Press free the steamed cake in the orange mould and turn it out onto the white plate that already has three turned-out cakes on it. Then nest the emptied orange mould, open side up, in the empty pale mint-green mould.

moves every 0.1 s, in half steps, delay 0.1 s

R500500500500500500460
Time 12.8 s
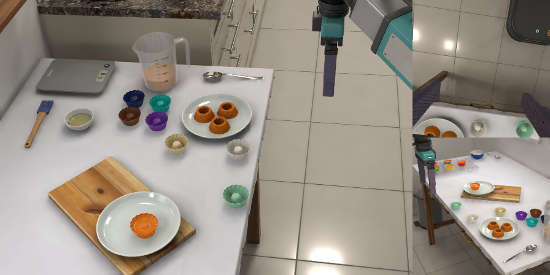C542 R558722550500600500481500402128e571659530

R490502500500502500460
R477504497500506500460
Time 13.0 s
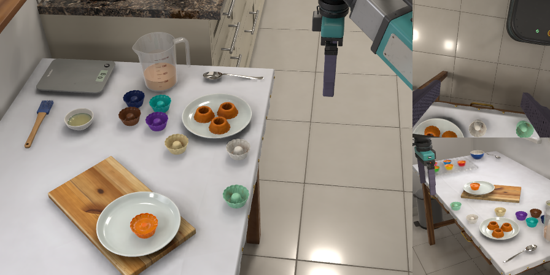C542 R558722550500600500481500402128e571659530

R453510495500510500500
R428516493500514500460
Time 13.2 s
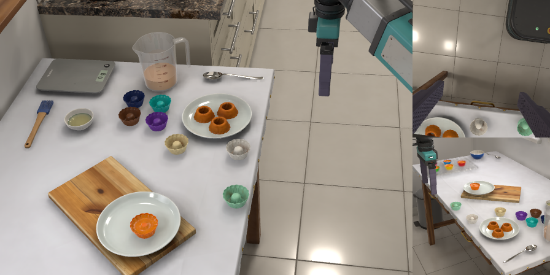C542 R555722550500600500478500402107e569659530

R409520489500518500460
R395524484500522500460
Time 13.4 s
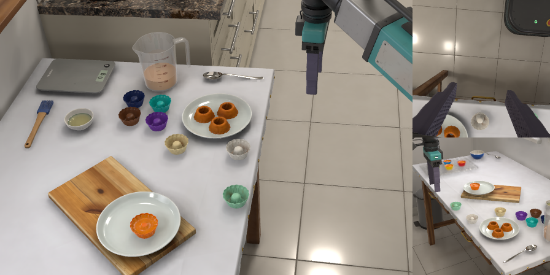C542 R549724550500600500474500403078e562660530

R390526479500524502469
R391526475500524502500
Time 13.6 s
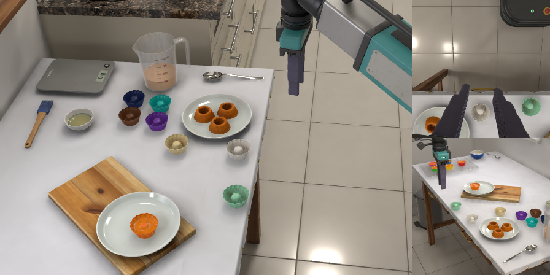C542 R535727548501600500465500406028e553662529

R394526470500522502500
R395528466500522502500
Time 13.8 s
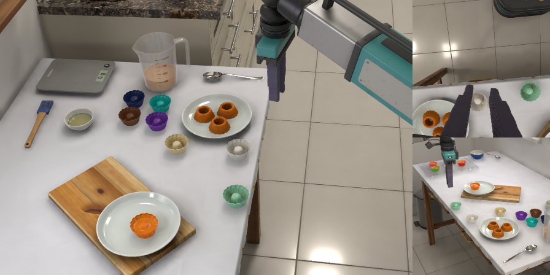C542 R524730545501600500457501410026e543664528

R396530461498522500500
R397530457498522500500
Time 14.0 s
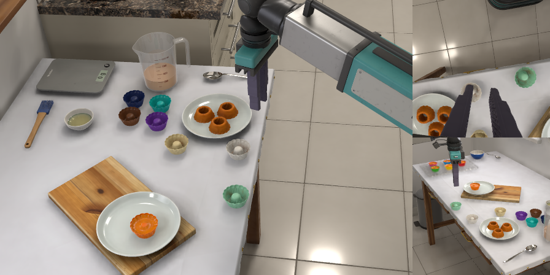C542 R513733541501600500450501414026e533667525

R398532455500520502500
R401530450500520502500
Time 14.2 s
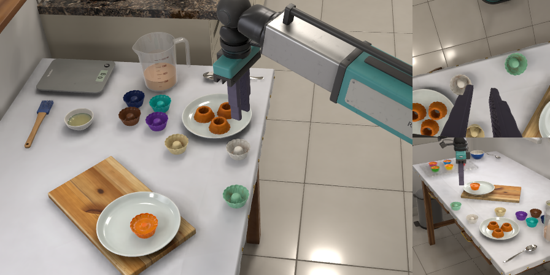C542 R502736537501600500443500418026e523669523

R404532445500520502500
R406532443499522502500
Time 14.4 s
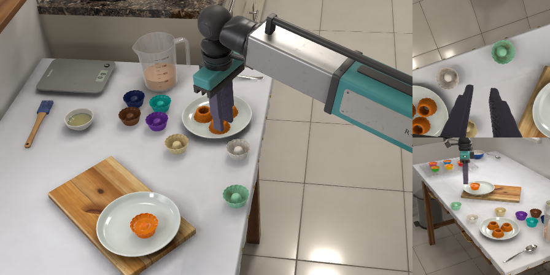C542 R491739532501600500437501422026e513672518

R409532438499520502500
R412534435500520500500
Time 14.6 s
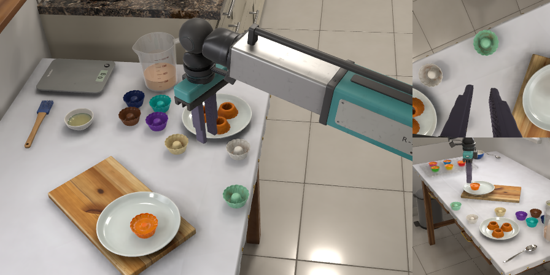C542 R481743526500600500431500428026e504675514

R416534432500520500500
R417534430500520502500
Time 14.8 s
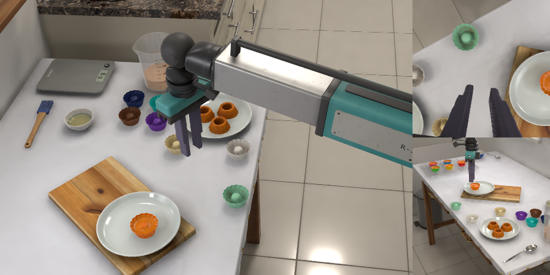C542 R474746520501600500427501431026e495678508

R419536427499520502500
R422536424499518502500
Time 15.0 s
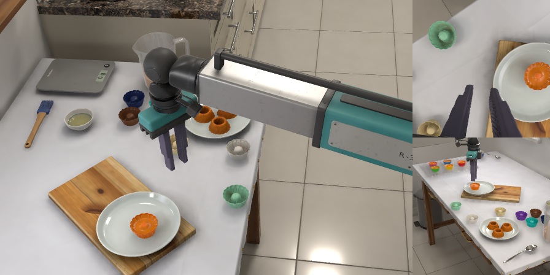C542 R465749513501600500422501437026e487681502

R426536423500518500500
R432538424500518500500
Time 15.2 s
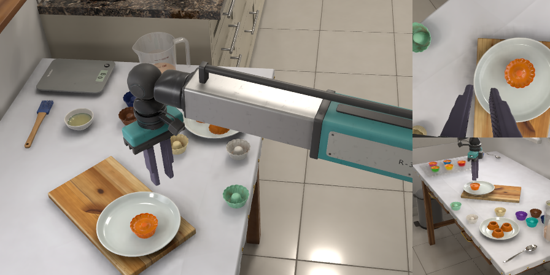C542 R455754503500600500417500444026e480685495

R443538436499514502500
R459538450499510502500
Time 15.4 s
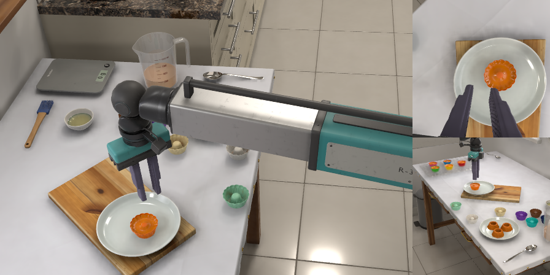C542 R448758495501600500414501450026e472688488

R476532469498508500500
R488522482500504500500
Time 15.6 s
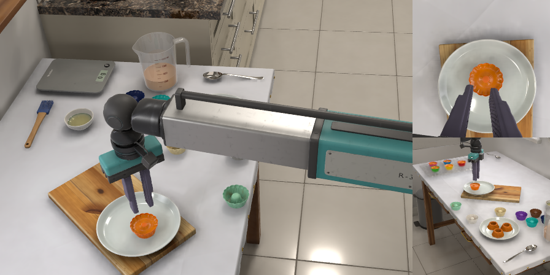C542 R444762491500600500412500452026e469692484

R495514495
hold
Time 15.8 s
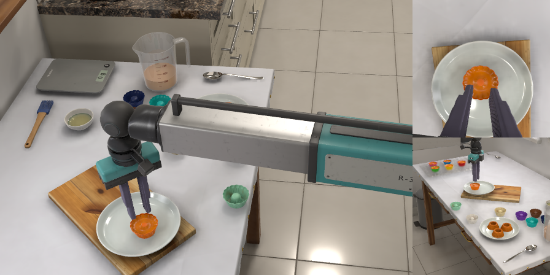C542 R443764489501600500411501454026e467694482

hold
hold
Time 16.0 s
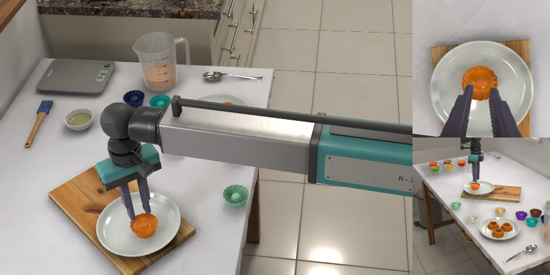C542 R443765489500600500412500453026e467695482

R504504499
R506512499
R507522496
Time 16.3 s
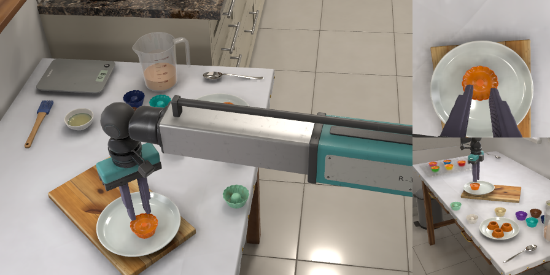C542 R443765489500600500412500453026e467695482

R507526496
R505526497
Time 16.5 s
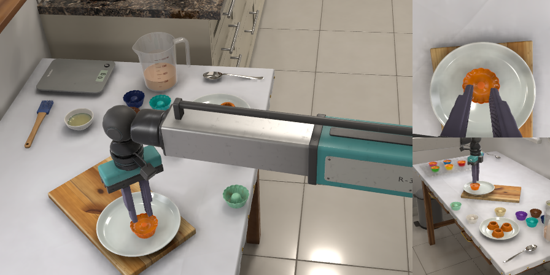C542 R444767489500600500412500453026e468697482

R503524497
R502522500
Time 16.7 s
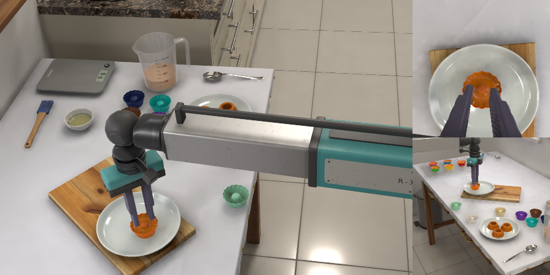C542 R445770489500600500412500453026e468699481

R502518500
R500514500
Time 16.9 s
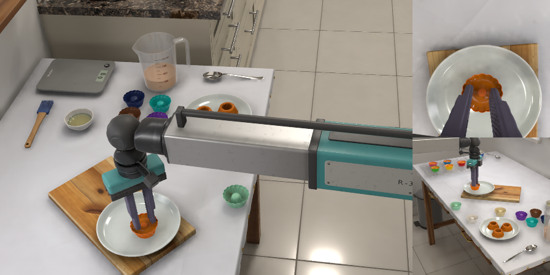C542 R445773489500600500412500453026e469701481

R500512500
R500512500
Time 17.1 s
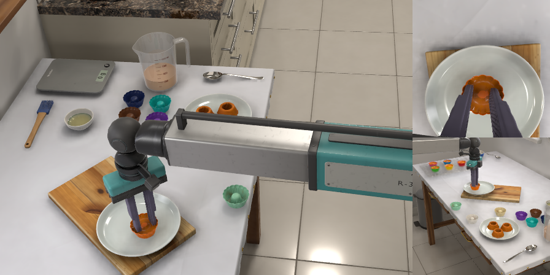C542 R445774489500600500412500453026e469703481

R500512500
R500512500
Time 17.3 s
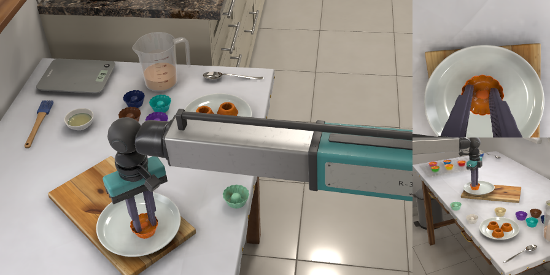C542 R445774489500600500412500453026e469703481

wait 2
R500504500
R500496500500502500500
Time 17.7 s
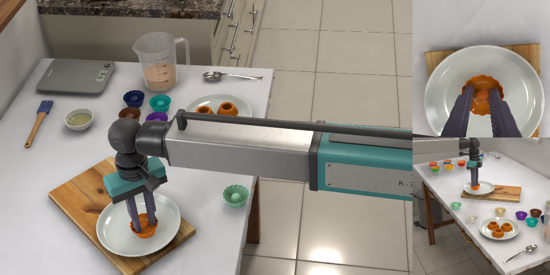C542 R445774489500600500412500453026e469703481

R500490500500514500500
R500488500500530500500
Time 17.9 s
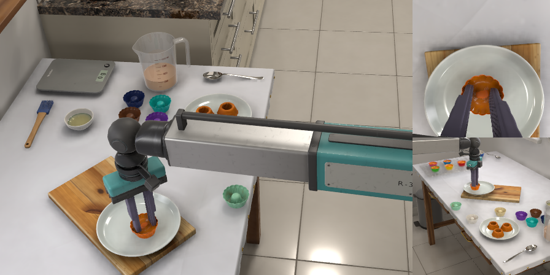C542 R445774489500600500411500454026e469703481

R500492500500556500500
R500496500500578500500
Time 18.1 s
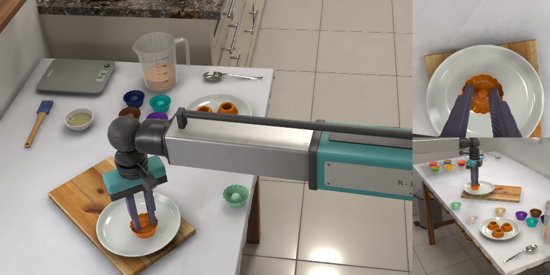C542 R445773489500600500407500463026e469701481

R500498500500588500500
R500498500500590500500
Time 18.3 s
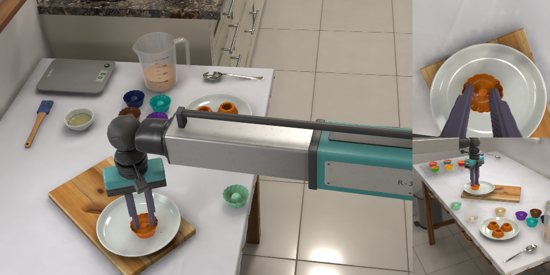C542 R445772489500600500401500490026e469701481

R500500500500590500500
R500500500500590500500
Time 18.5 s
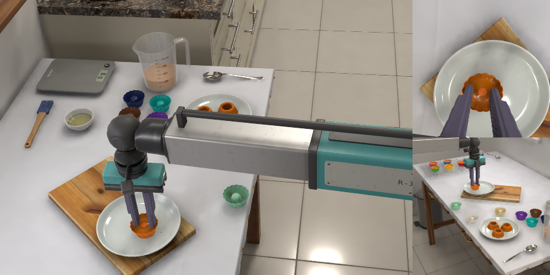C542 R445772489500600500402500522026e469701481

R500500500500588500500
R500500500500584500500
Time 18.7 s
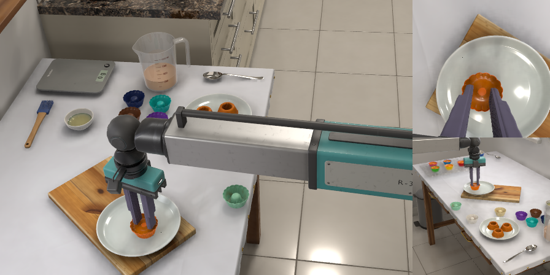C542 R445772489500600500411500545026e469701481

R500502500500574500500
R500508500500550500500
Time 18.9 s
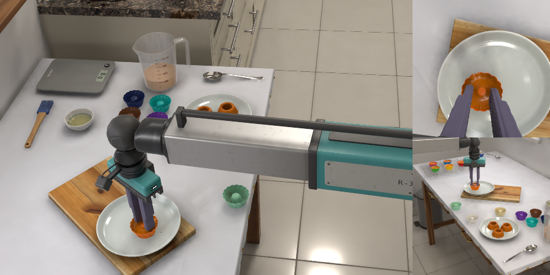C542 R445772489500600500429500571026e469701481

R500512500500522500500
R500514500
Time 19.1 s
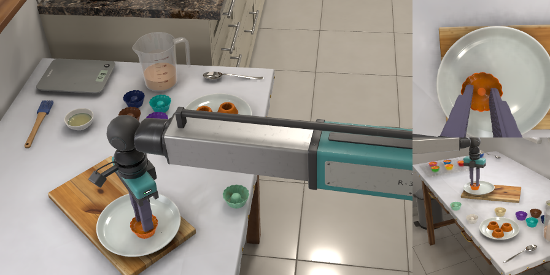C542 R445773489500600500451500587026e469702481

R500514500
R500512500
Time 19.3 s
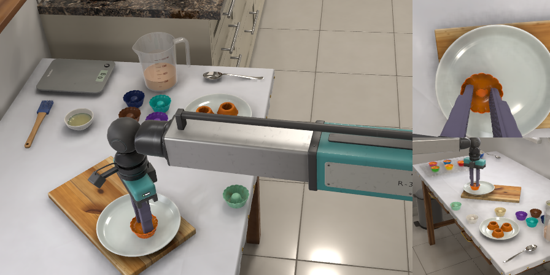C542 R445774489501600500454500589026e469703481

hold
R500504500
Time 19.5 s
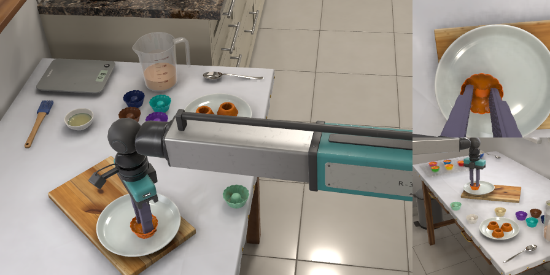C542 R445775489500600500453500589026e469703481

R500494500
R500484500
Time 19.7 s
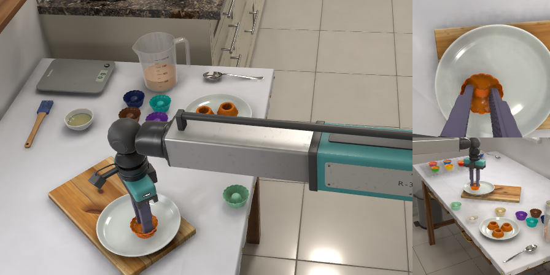C542 R445774489500600500453500589026e469703481

R500478500
R500478500
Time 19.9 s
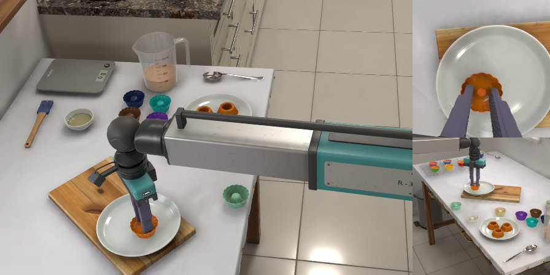C542 R445773489500600500453500588026e469702481

R500484500
hold
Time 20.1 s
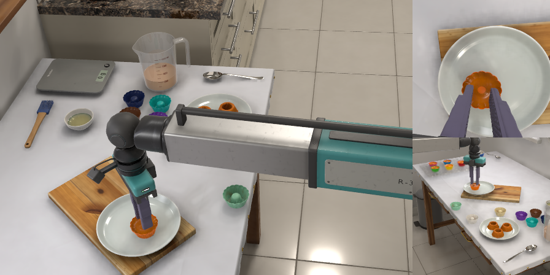C542 R445771489500600500453500588026e469700481

R500498500
hold
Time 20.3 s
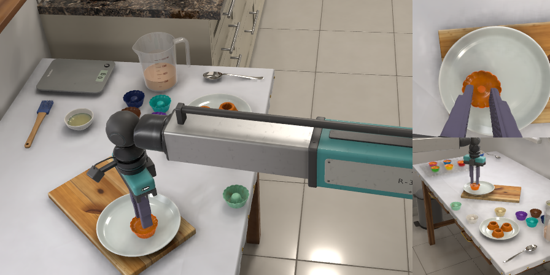C542 R445770489500600500453500588026e469699481

hold
R498500499496502507540
R495498495493502514540
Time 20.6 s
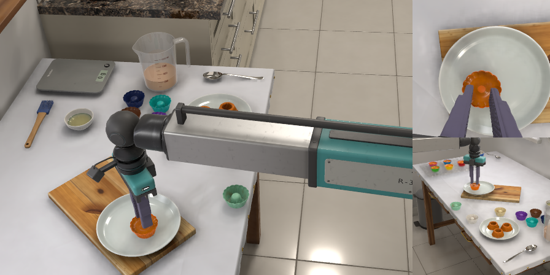C542 R445770488500600500453500588026e469699481

R493496496488504526540
R490494494482506535540
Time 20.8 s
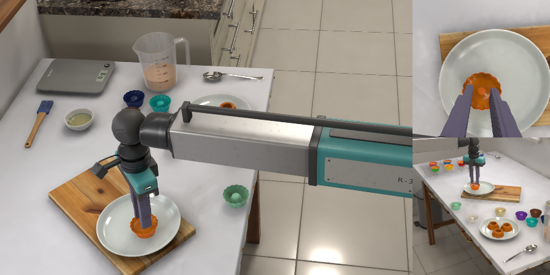C542 R445770488496600498454500589026e471699482

R492496494477506543540
R492496494476506547528
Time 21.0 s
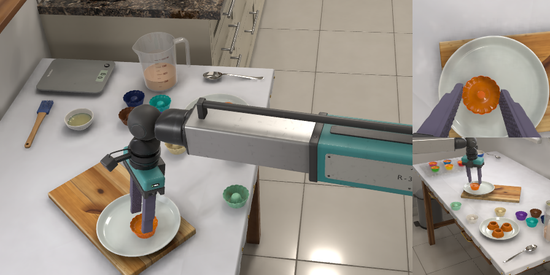C542 R443769487479597490456500590066e479699485

R493496496477508551500
R494498499477508551500
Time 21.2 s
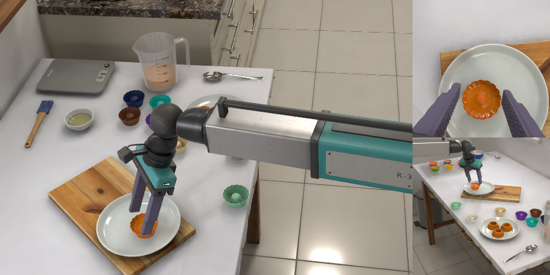C542 R443769487463591483458500591068e489702489

R496504499477506551500
R496508499477506551500
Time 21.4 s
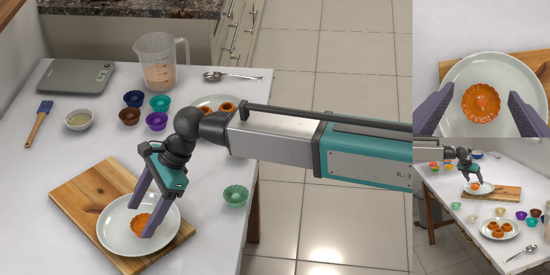C542 R442769487446581477461500592086e500707491

R496510499479508550500
R496510501481508548500
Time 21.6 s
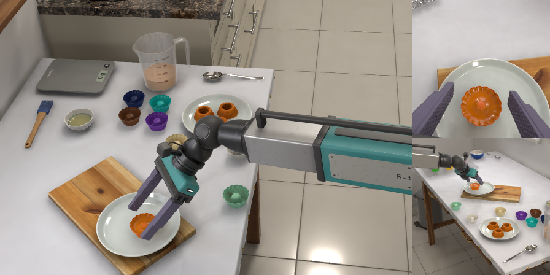C542 R442769486435571473462500593086e509715494

R498510500482506545500
R498510500484506543500
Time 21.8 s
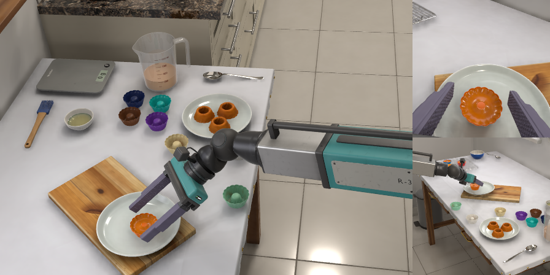C542 R441771487420553471466500594086e517725495

R498506500488506534500
R500504500491504523500
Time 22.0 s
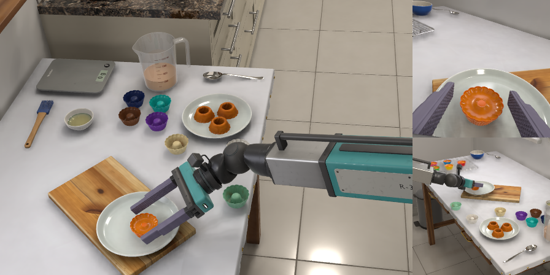C542 R441772487413539470468500595086e522734496

R500500500495502514500
hold
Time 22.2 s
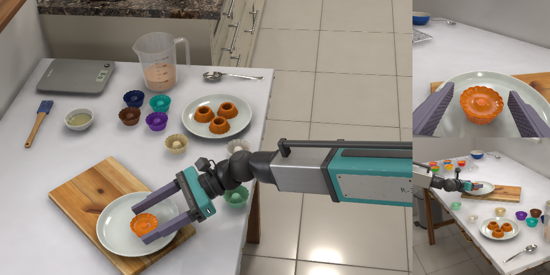C542 R441772487410532471469500595086e524740495

hold
hold
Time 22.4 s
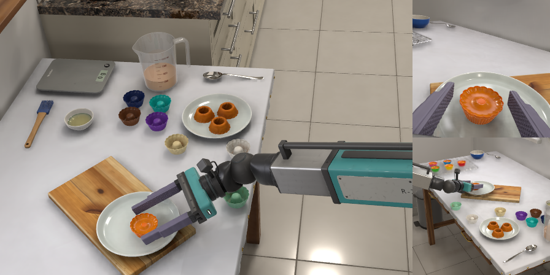C542 R441772487409531471469500595086e525742495

R500500498500498500476
hold
R500500500500500500500
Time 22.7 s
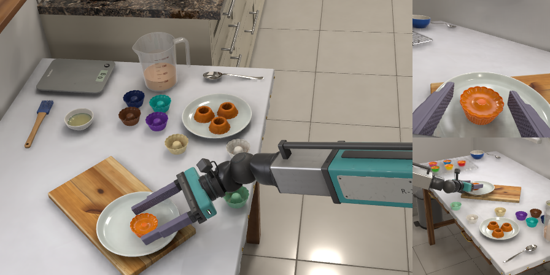C542 R441772487410531470469500595086e525742496

hold
hold
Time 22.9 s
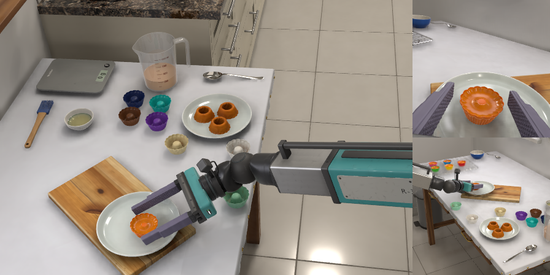C542 R441772487410531470469500595086e525742496

hold
hold
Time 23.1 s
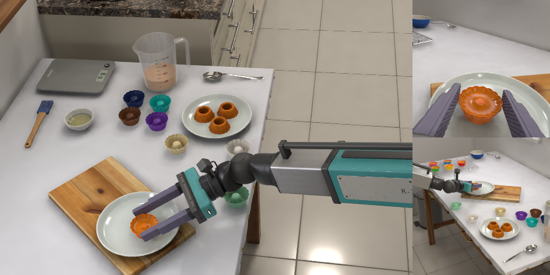C542 R441772487410531470469500595065e525742496

hold
R500492500500500500496
R500480500
R502466500501498498500
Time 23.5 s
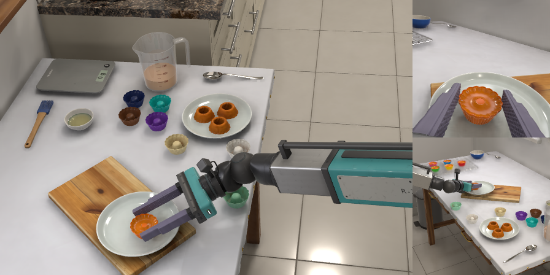C542 R441772487410531470469500595065e525741496

R506458499501496496500
R513462495504490491500
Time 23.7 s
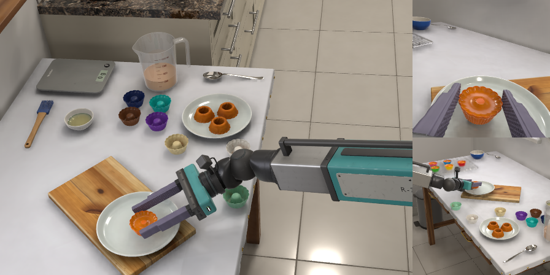C542 R441768487410532470468500595065e525738496

R520470491508482484500
R535486492512472474500
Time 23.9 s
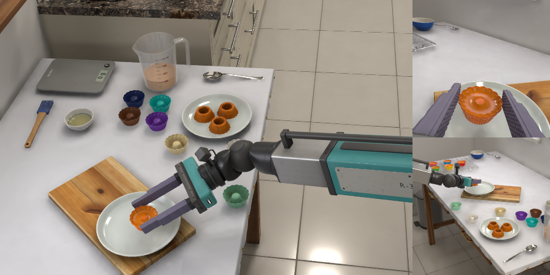C542 R442765486411533469467500594065e525732496

R548498495517466469500
R556506503519462469500
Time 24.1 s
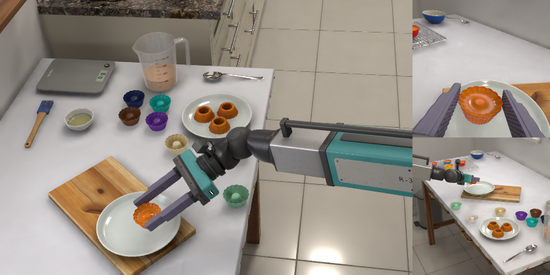C542 R446762485419544461457499590065e523726499

R562508510521460468500
R567508523523458470500
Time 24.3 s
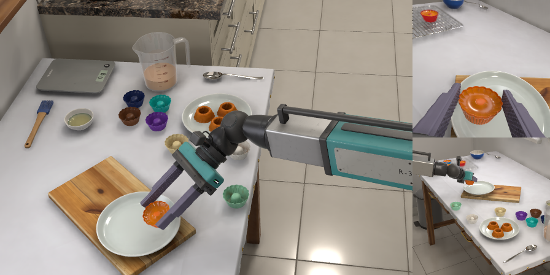C542 R452763485430555455445499583065e521719503

R571506536526458473500
R571506549527456475500
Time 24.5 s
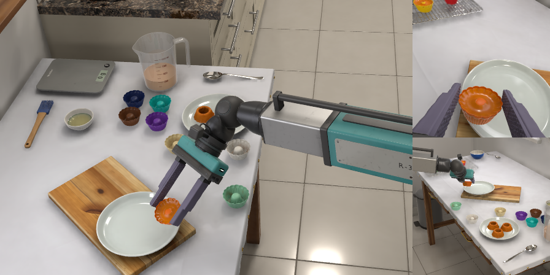C542 R459764487444566450433499574065e519714508

R568504560528454479500
R565504571526454481500
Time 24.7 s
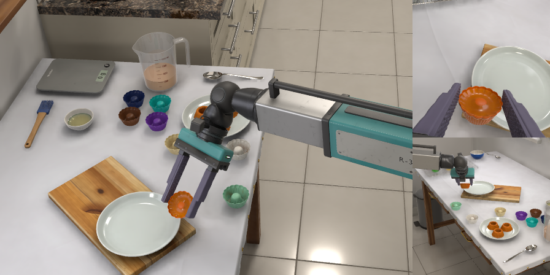C542 R465764490454573450425499566065e516709513

R561504580527454485500
R553504590528452489500
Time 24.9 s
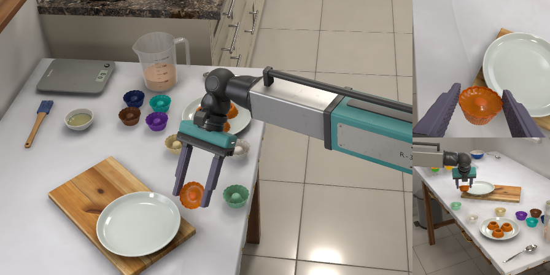C542 R472764497468581451415499553065e514705518

R547502600529450491500
R540502606527450493500
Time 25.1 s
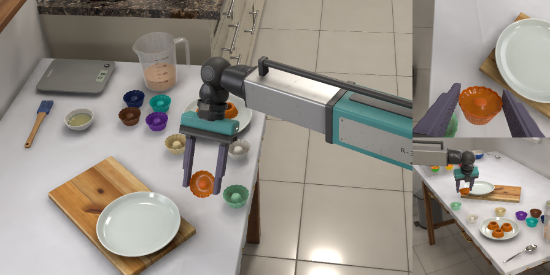C542 R480765508483588456406499533065e511702524

R532500607524450496500
R525502611522448499500
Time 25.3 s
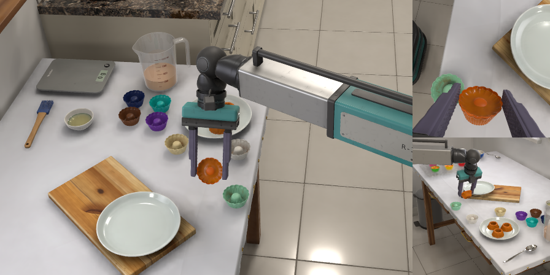C542 R483765517491592461402499520065e509699530

R520502615523448501500
R511500613519448502500
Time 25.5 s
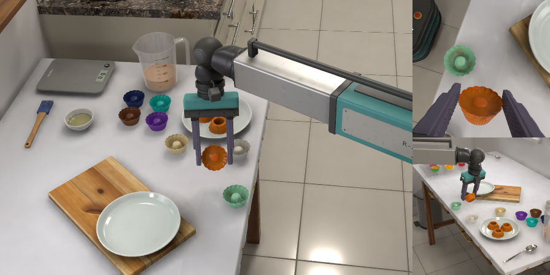C542 R487765528498595467400499502065e506698537

R507498612517446504500
R502498609515446504500
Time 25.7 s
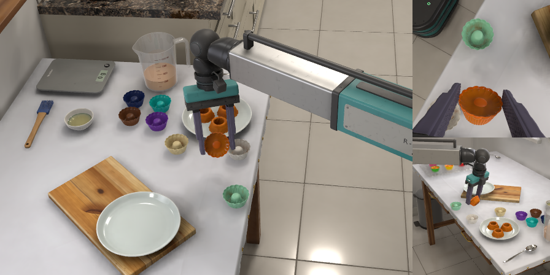C542 R489765543505597476402499478065e504697543

R499498605514446505500
R496498604510446506500
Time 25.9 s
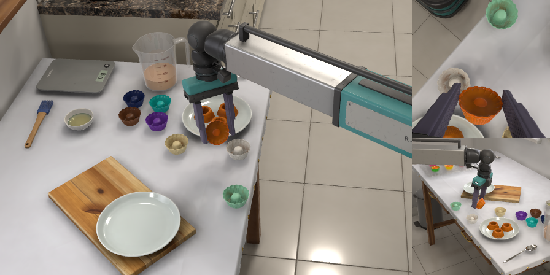C542 R489765554507598483409499459065e503696550

R497498599507444504500
R498498595505444505500
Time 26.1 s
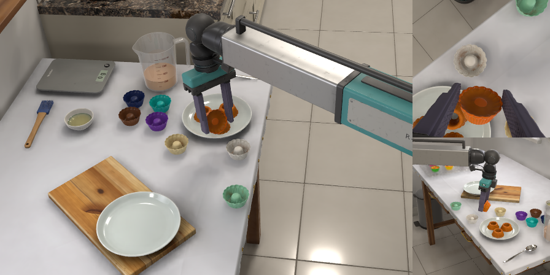C542 R489765566508599487419499442065e501695557

R499498591505446505500
R499500582503450503500
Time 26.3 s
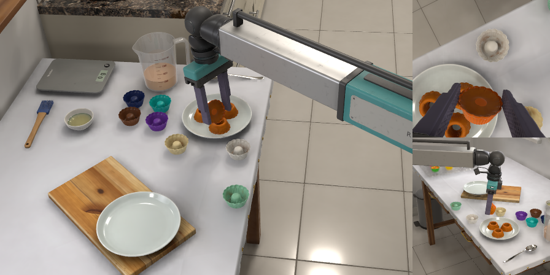C542 R489765576509599491432500426065e500695564

R500500570502456501500
R502498551502466500500
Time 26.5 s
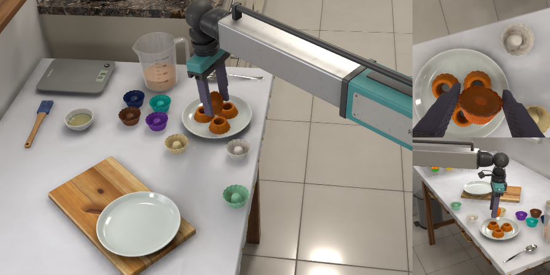C542 R489765585509599494447499415065e500695571

R502498533502478500500
R502498516500488500500
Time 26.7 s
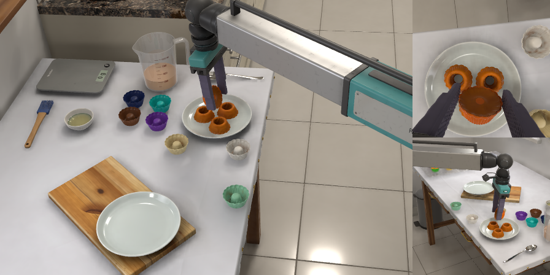C542 R490765591510599495459500409065e500695576

R501500506
hold
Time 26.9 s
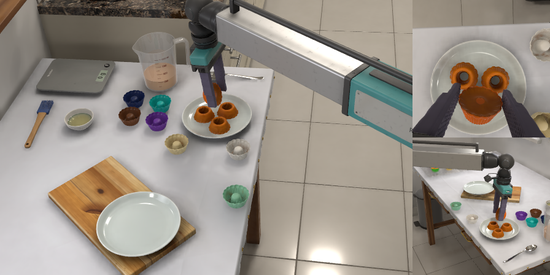C542 R490764593510599496463500407065e499695577

hold
R506506499503500505500
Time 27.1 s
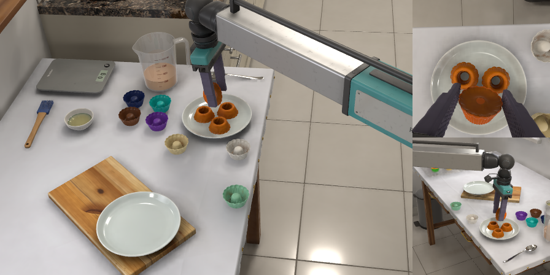C542 R490764593510599496464500407065e500695577

R512514497504500509500
R522524497506500515500
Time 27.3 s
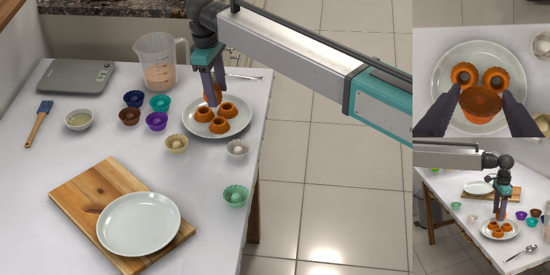C542 R490765593509600497464500407065e501695577

R524532496507500521500
R522534497510500526500
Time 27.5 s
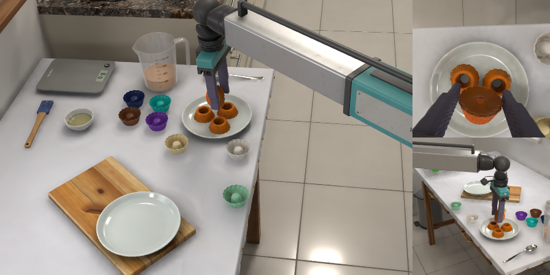C542 R492767592504600499464500407065e506697575

R516530496512500532500
R512522497514500540500
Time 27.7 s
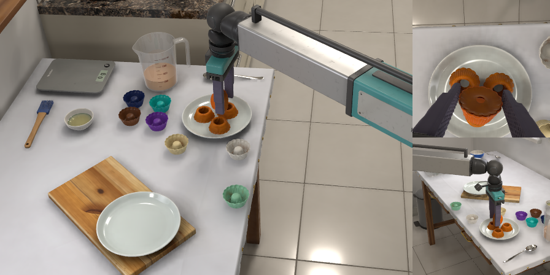C542 R495771592495600502464500407065e514700571

R508512498518500547500
R508506498519500551500
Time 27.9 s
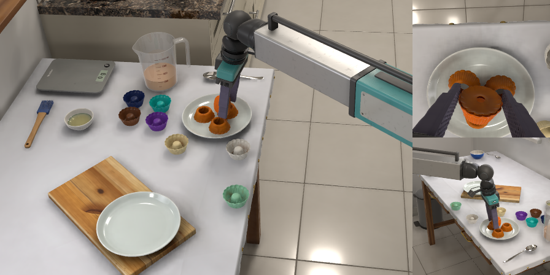C542 R496774592481598507464500407065e524704567

R507502496519500553500
R507502496521500554500
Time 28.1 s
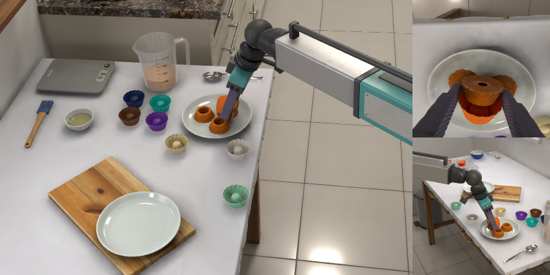C542 R497775591464592514464500407065e537708562

R507502496521500554500
R508502498518500549500
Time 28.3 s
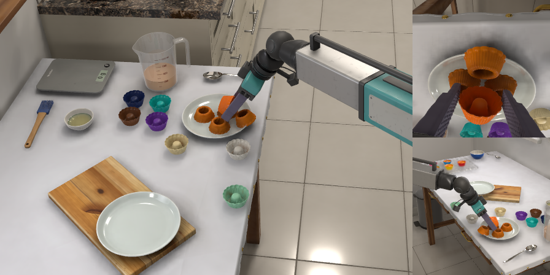C542 R497775591451585518464500407065e549714556

R506502501515500544500
R504498499514500540500
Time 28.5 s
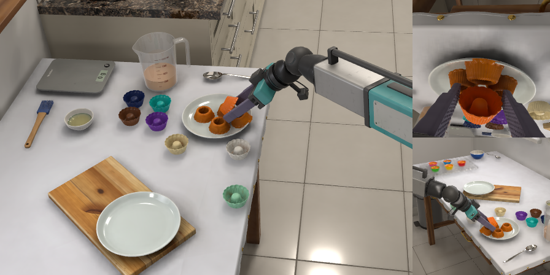C542 R498775591433569526464500407065e558722552

R503488497515500537500
R506480499515500536500
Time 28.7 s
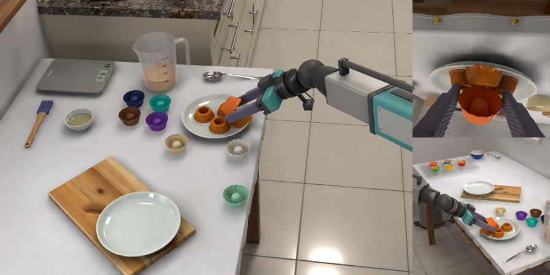C542 R499775590423557529464500407065e564729549

R504476499511500528500
R500480500506500517500
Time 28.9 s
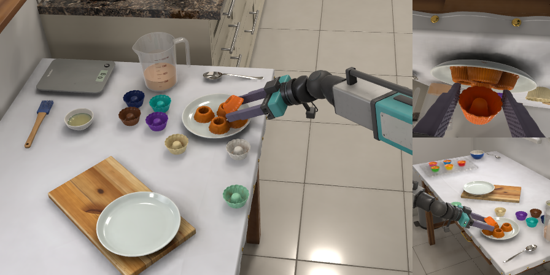C542 R500773590417545532464500407065e569734547

R500488500502500508500
R500496500
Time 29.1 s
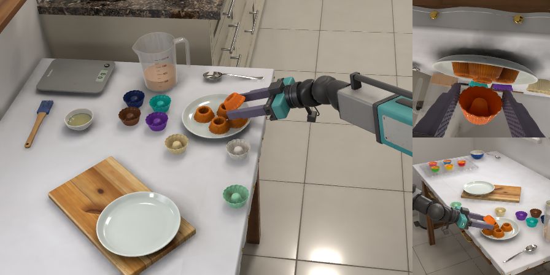C542 R500771590414539533464500407065e571736546

hold
hold
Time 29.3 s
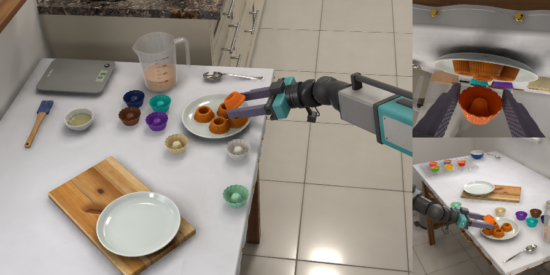C542 R500770590414538533464500407065e571736546

R500494498
R499486496496500501500
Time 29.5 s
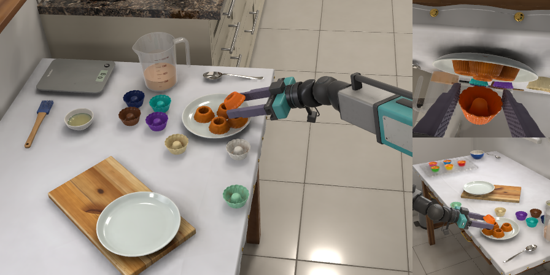C542 R500770590414538533464500407065e571736546

R497480488488502503500
R495478479479504507500
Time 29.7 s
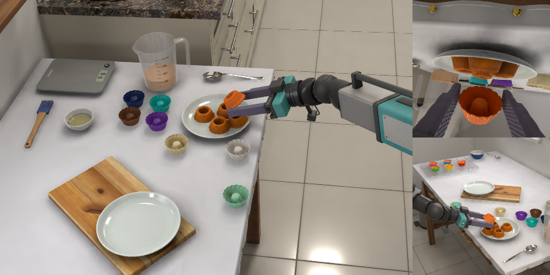C542 R500769590413538533464499407065e571735546

R489480464464506511500
R487486454452506514500
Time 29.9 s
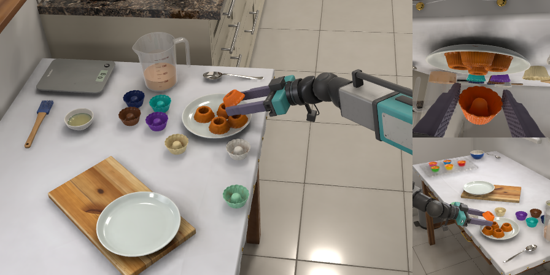C542 R499767588413538532463491408065e571733545

R487492446444508516500
R488496441440510517500
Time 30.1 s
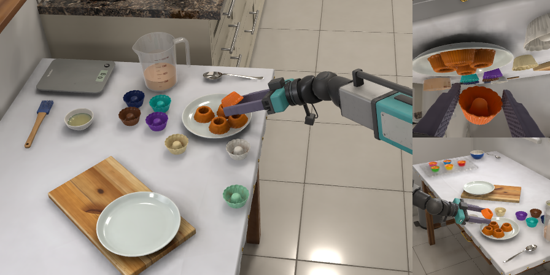C542 R498765582412539526461469413065e571731543

R489498437438510515500
R489500439437508513500
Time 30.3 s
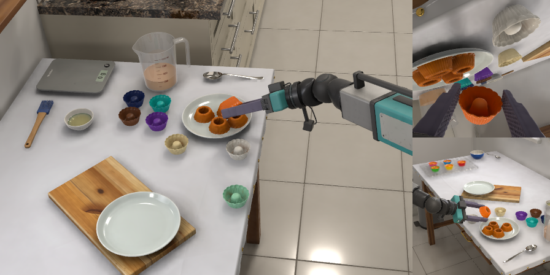C542 R496765575410538521460448424065e571731540

R490500441436508509500
R492500440436510509500
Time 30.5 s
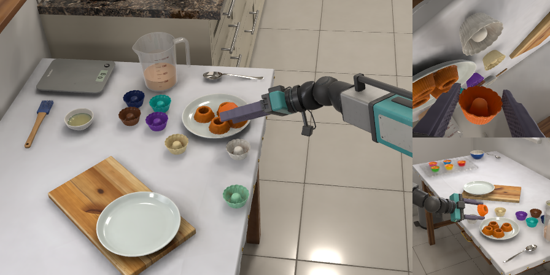C542 R495765569409538515461431439065e571731538

R493500438436510507500
R493500438435508505500
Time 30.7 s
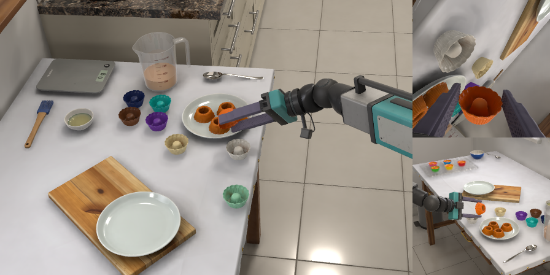C542 R494765562408538510461417459065e571731536

R494500440435508503500
R496500439435510501500
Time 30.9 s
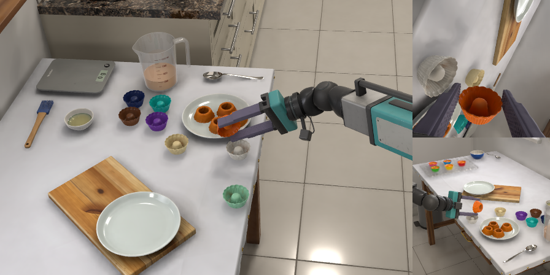C542 R493765556408538504462410480065e570731533

R498500439436510501500
R500500440436508499500
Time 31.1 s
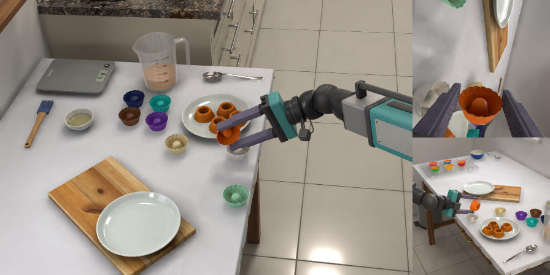C542 R493765551407538500462407498065e570731531

R500502440436508497500
R500502440435508495500
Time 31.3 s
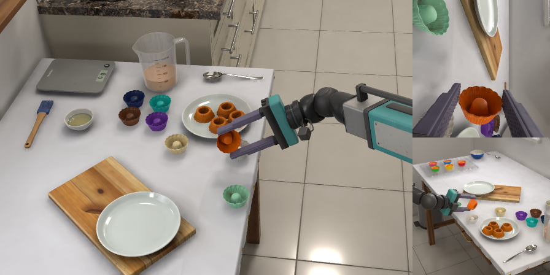C542 R493765543407537493463411526065e570731529

R502502440437508493500
R504502439437508493500
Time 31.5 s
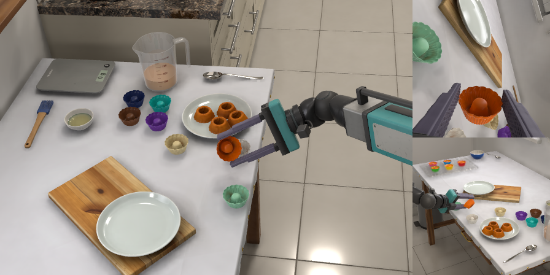C542 R493765537408536487463420548065e570732526

R504502441436508491500
R504502441436508489500
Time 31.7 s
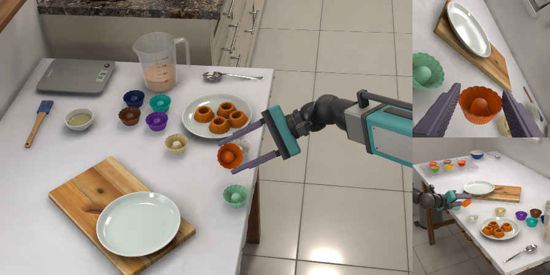C542 R493765530408535482462435566065e571732524

R506504441437506486500
R509504442439506484500
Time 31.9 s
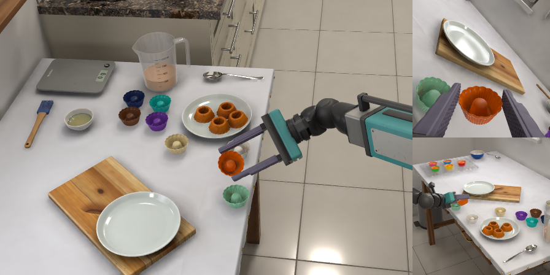C542 R494765526409534478462448577065e571733522

R508504447443506485500
R507504453449504486500
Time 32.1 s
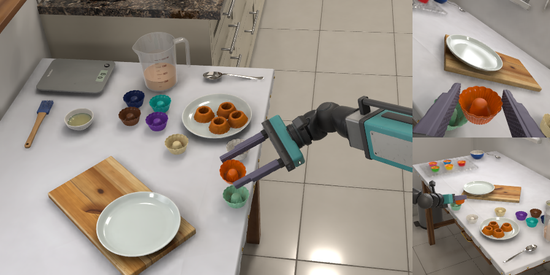C542 R495766518410533471462474589065e571734520

R504504466463502491500
R503502479476502494500
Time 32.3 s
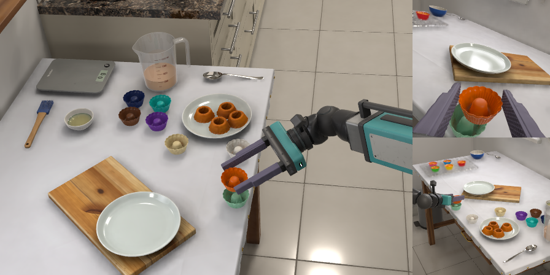C542 R495766514411532467463492592065e571735518

R502500489489502497500
R501500496
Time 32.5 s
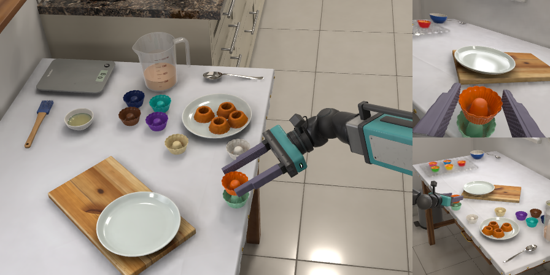C542 R495767512411531465463499593065e571736517

hold
R500500500500500500500
hold
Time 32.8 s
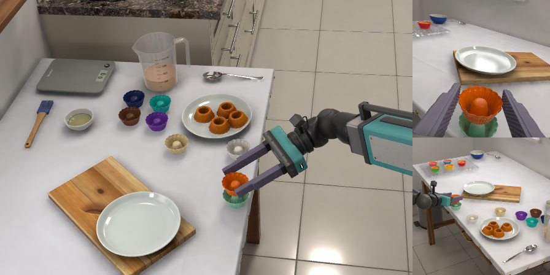C542 R496767511411531465464500593065e571736517

R500504502
R499510502
R499516502
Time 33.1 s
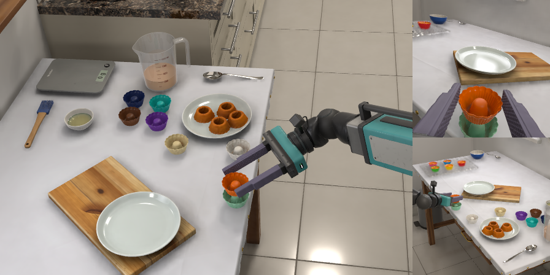C542 R496767512411531465464500593065e571736517

R499522502
R500526502
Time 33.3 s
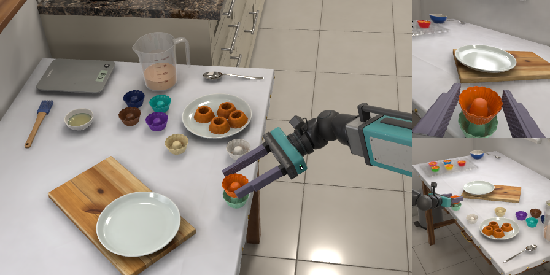C542 R495768512411531465464500593065e571737517

R500526500
R500524500
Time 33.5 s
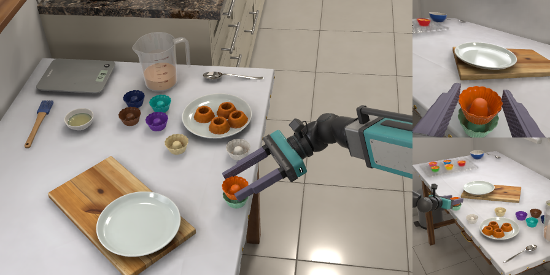C542 R495771512411531465464500593065e571740518

R500518500
R500514500
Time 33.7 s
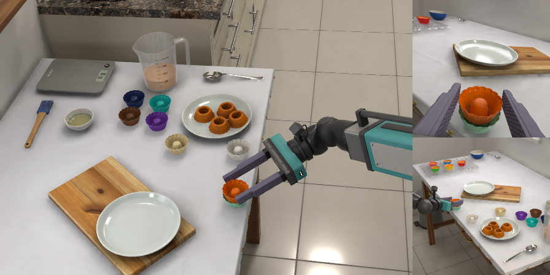C542 R495774512411531465464500593065e571742518

R500510500
hold
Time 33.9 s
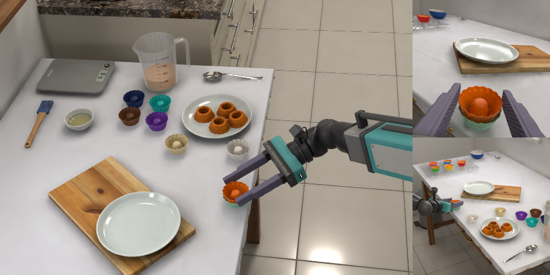C542 R495775512411531465464500593065e570743518

hold
R500502500500500498517
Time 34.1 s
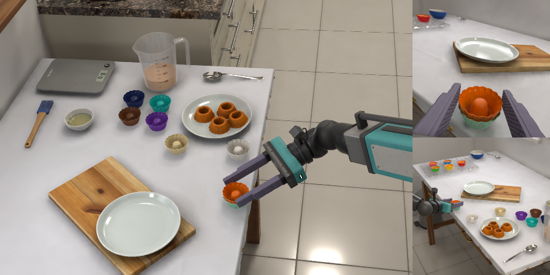C542 R495776512411531465464500593065e570744518

hold
hold
hold
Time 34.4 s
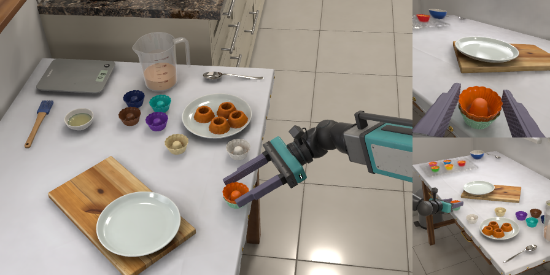C542 R495776512411531465464500593065e570743518

hold
hold
R500496500
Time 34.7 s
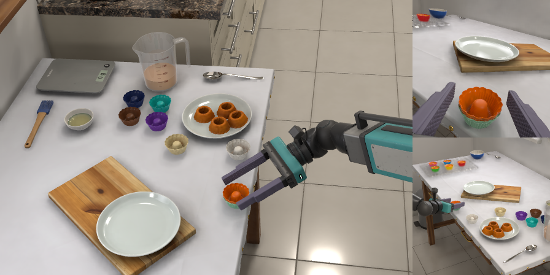C542 R495776512412531465464500593082e570744518

R500492500
R502482501
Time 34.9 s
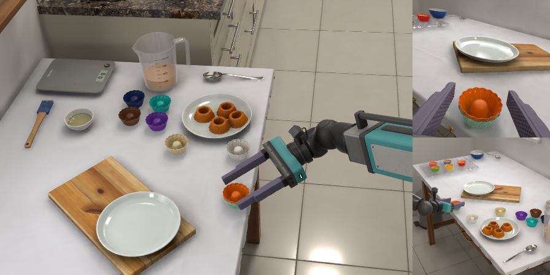C542 R495776512412531465464500593082e570743518

R505470503
R512458505
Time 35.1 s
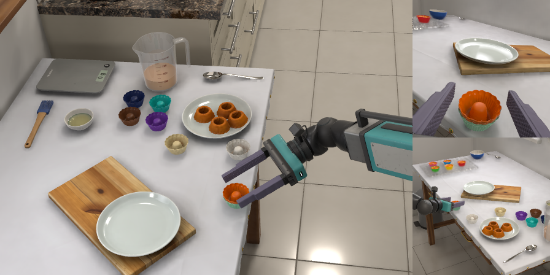C542 R496773512412531465464500593082e571742518

R518448508
R525446510
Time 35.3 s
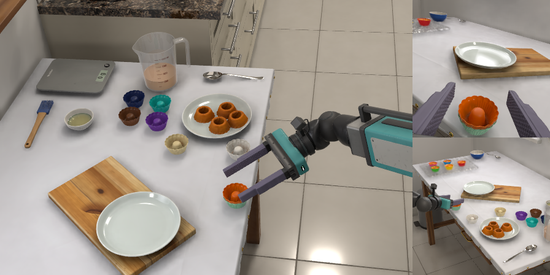C542 R497770513412531465464500593082e572738518

R528448512
R525458510
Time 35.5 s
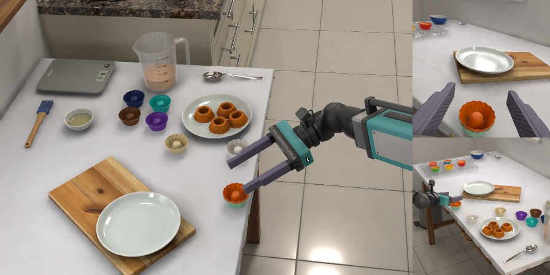C542 R500763514412531465464500593082e574733518

R518470508
R509482504
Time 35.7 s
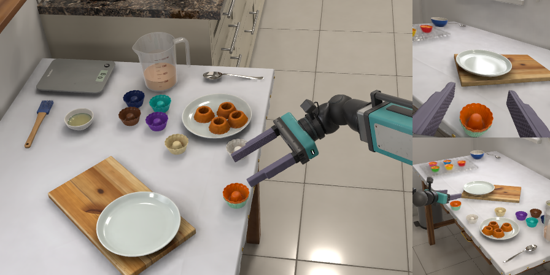C542 R503759515412531465464500593082e577729519

hold
hold
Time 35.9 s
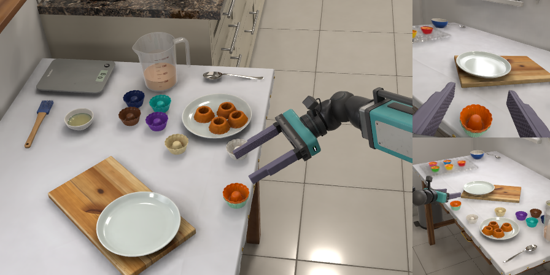C542 R503757515412531465464500593082e578728519

hold
hold
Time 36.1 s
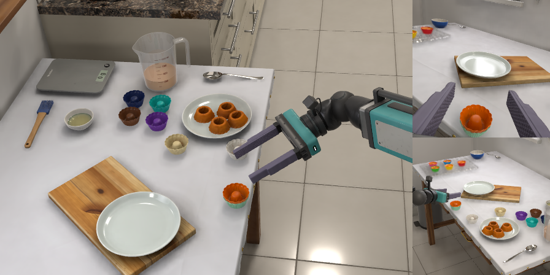C542 R503757515412531465464500593082e578727519

hold
hold
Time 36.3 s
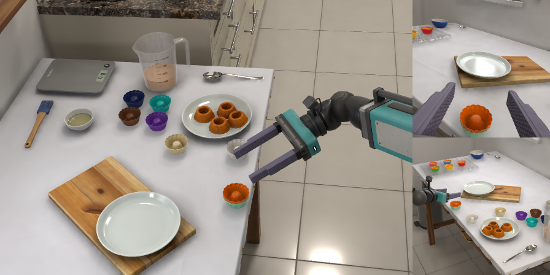C542 R503757515412531465464500593082e578728519

hold
hold
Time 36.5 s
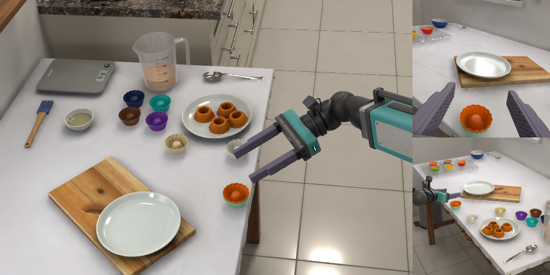C542 R503757515412531465464500593082e578728519

hold
hold
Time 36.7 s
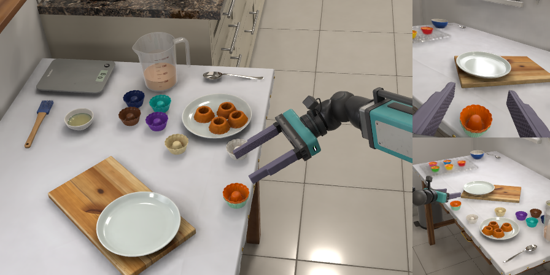C542 R503757515412531465464500593082e578728519

done
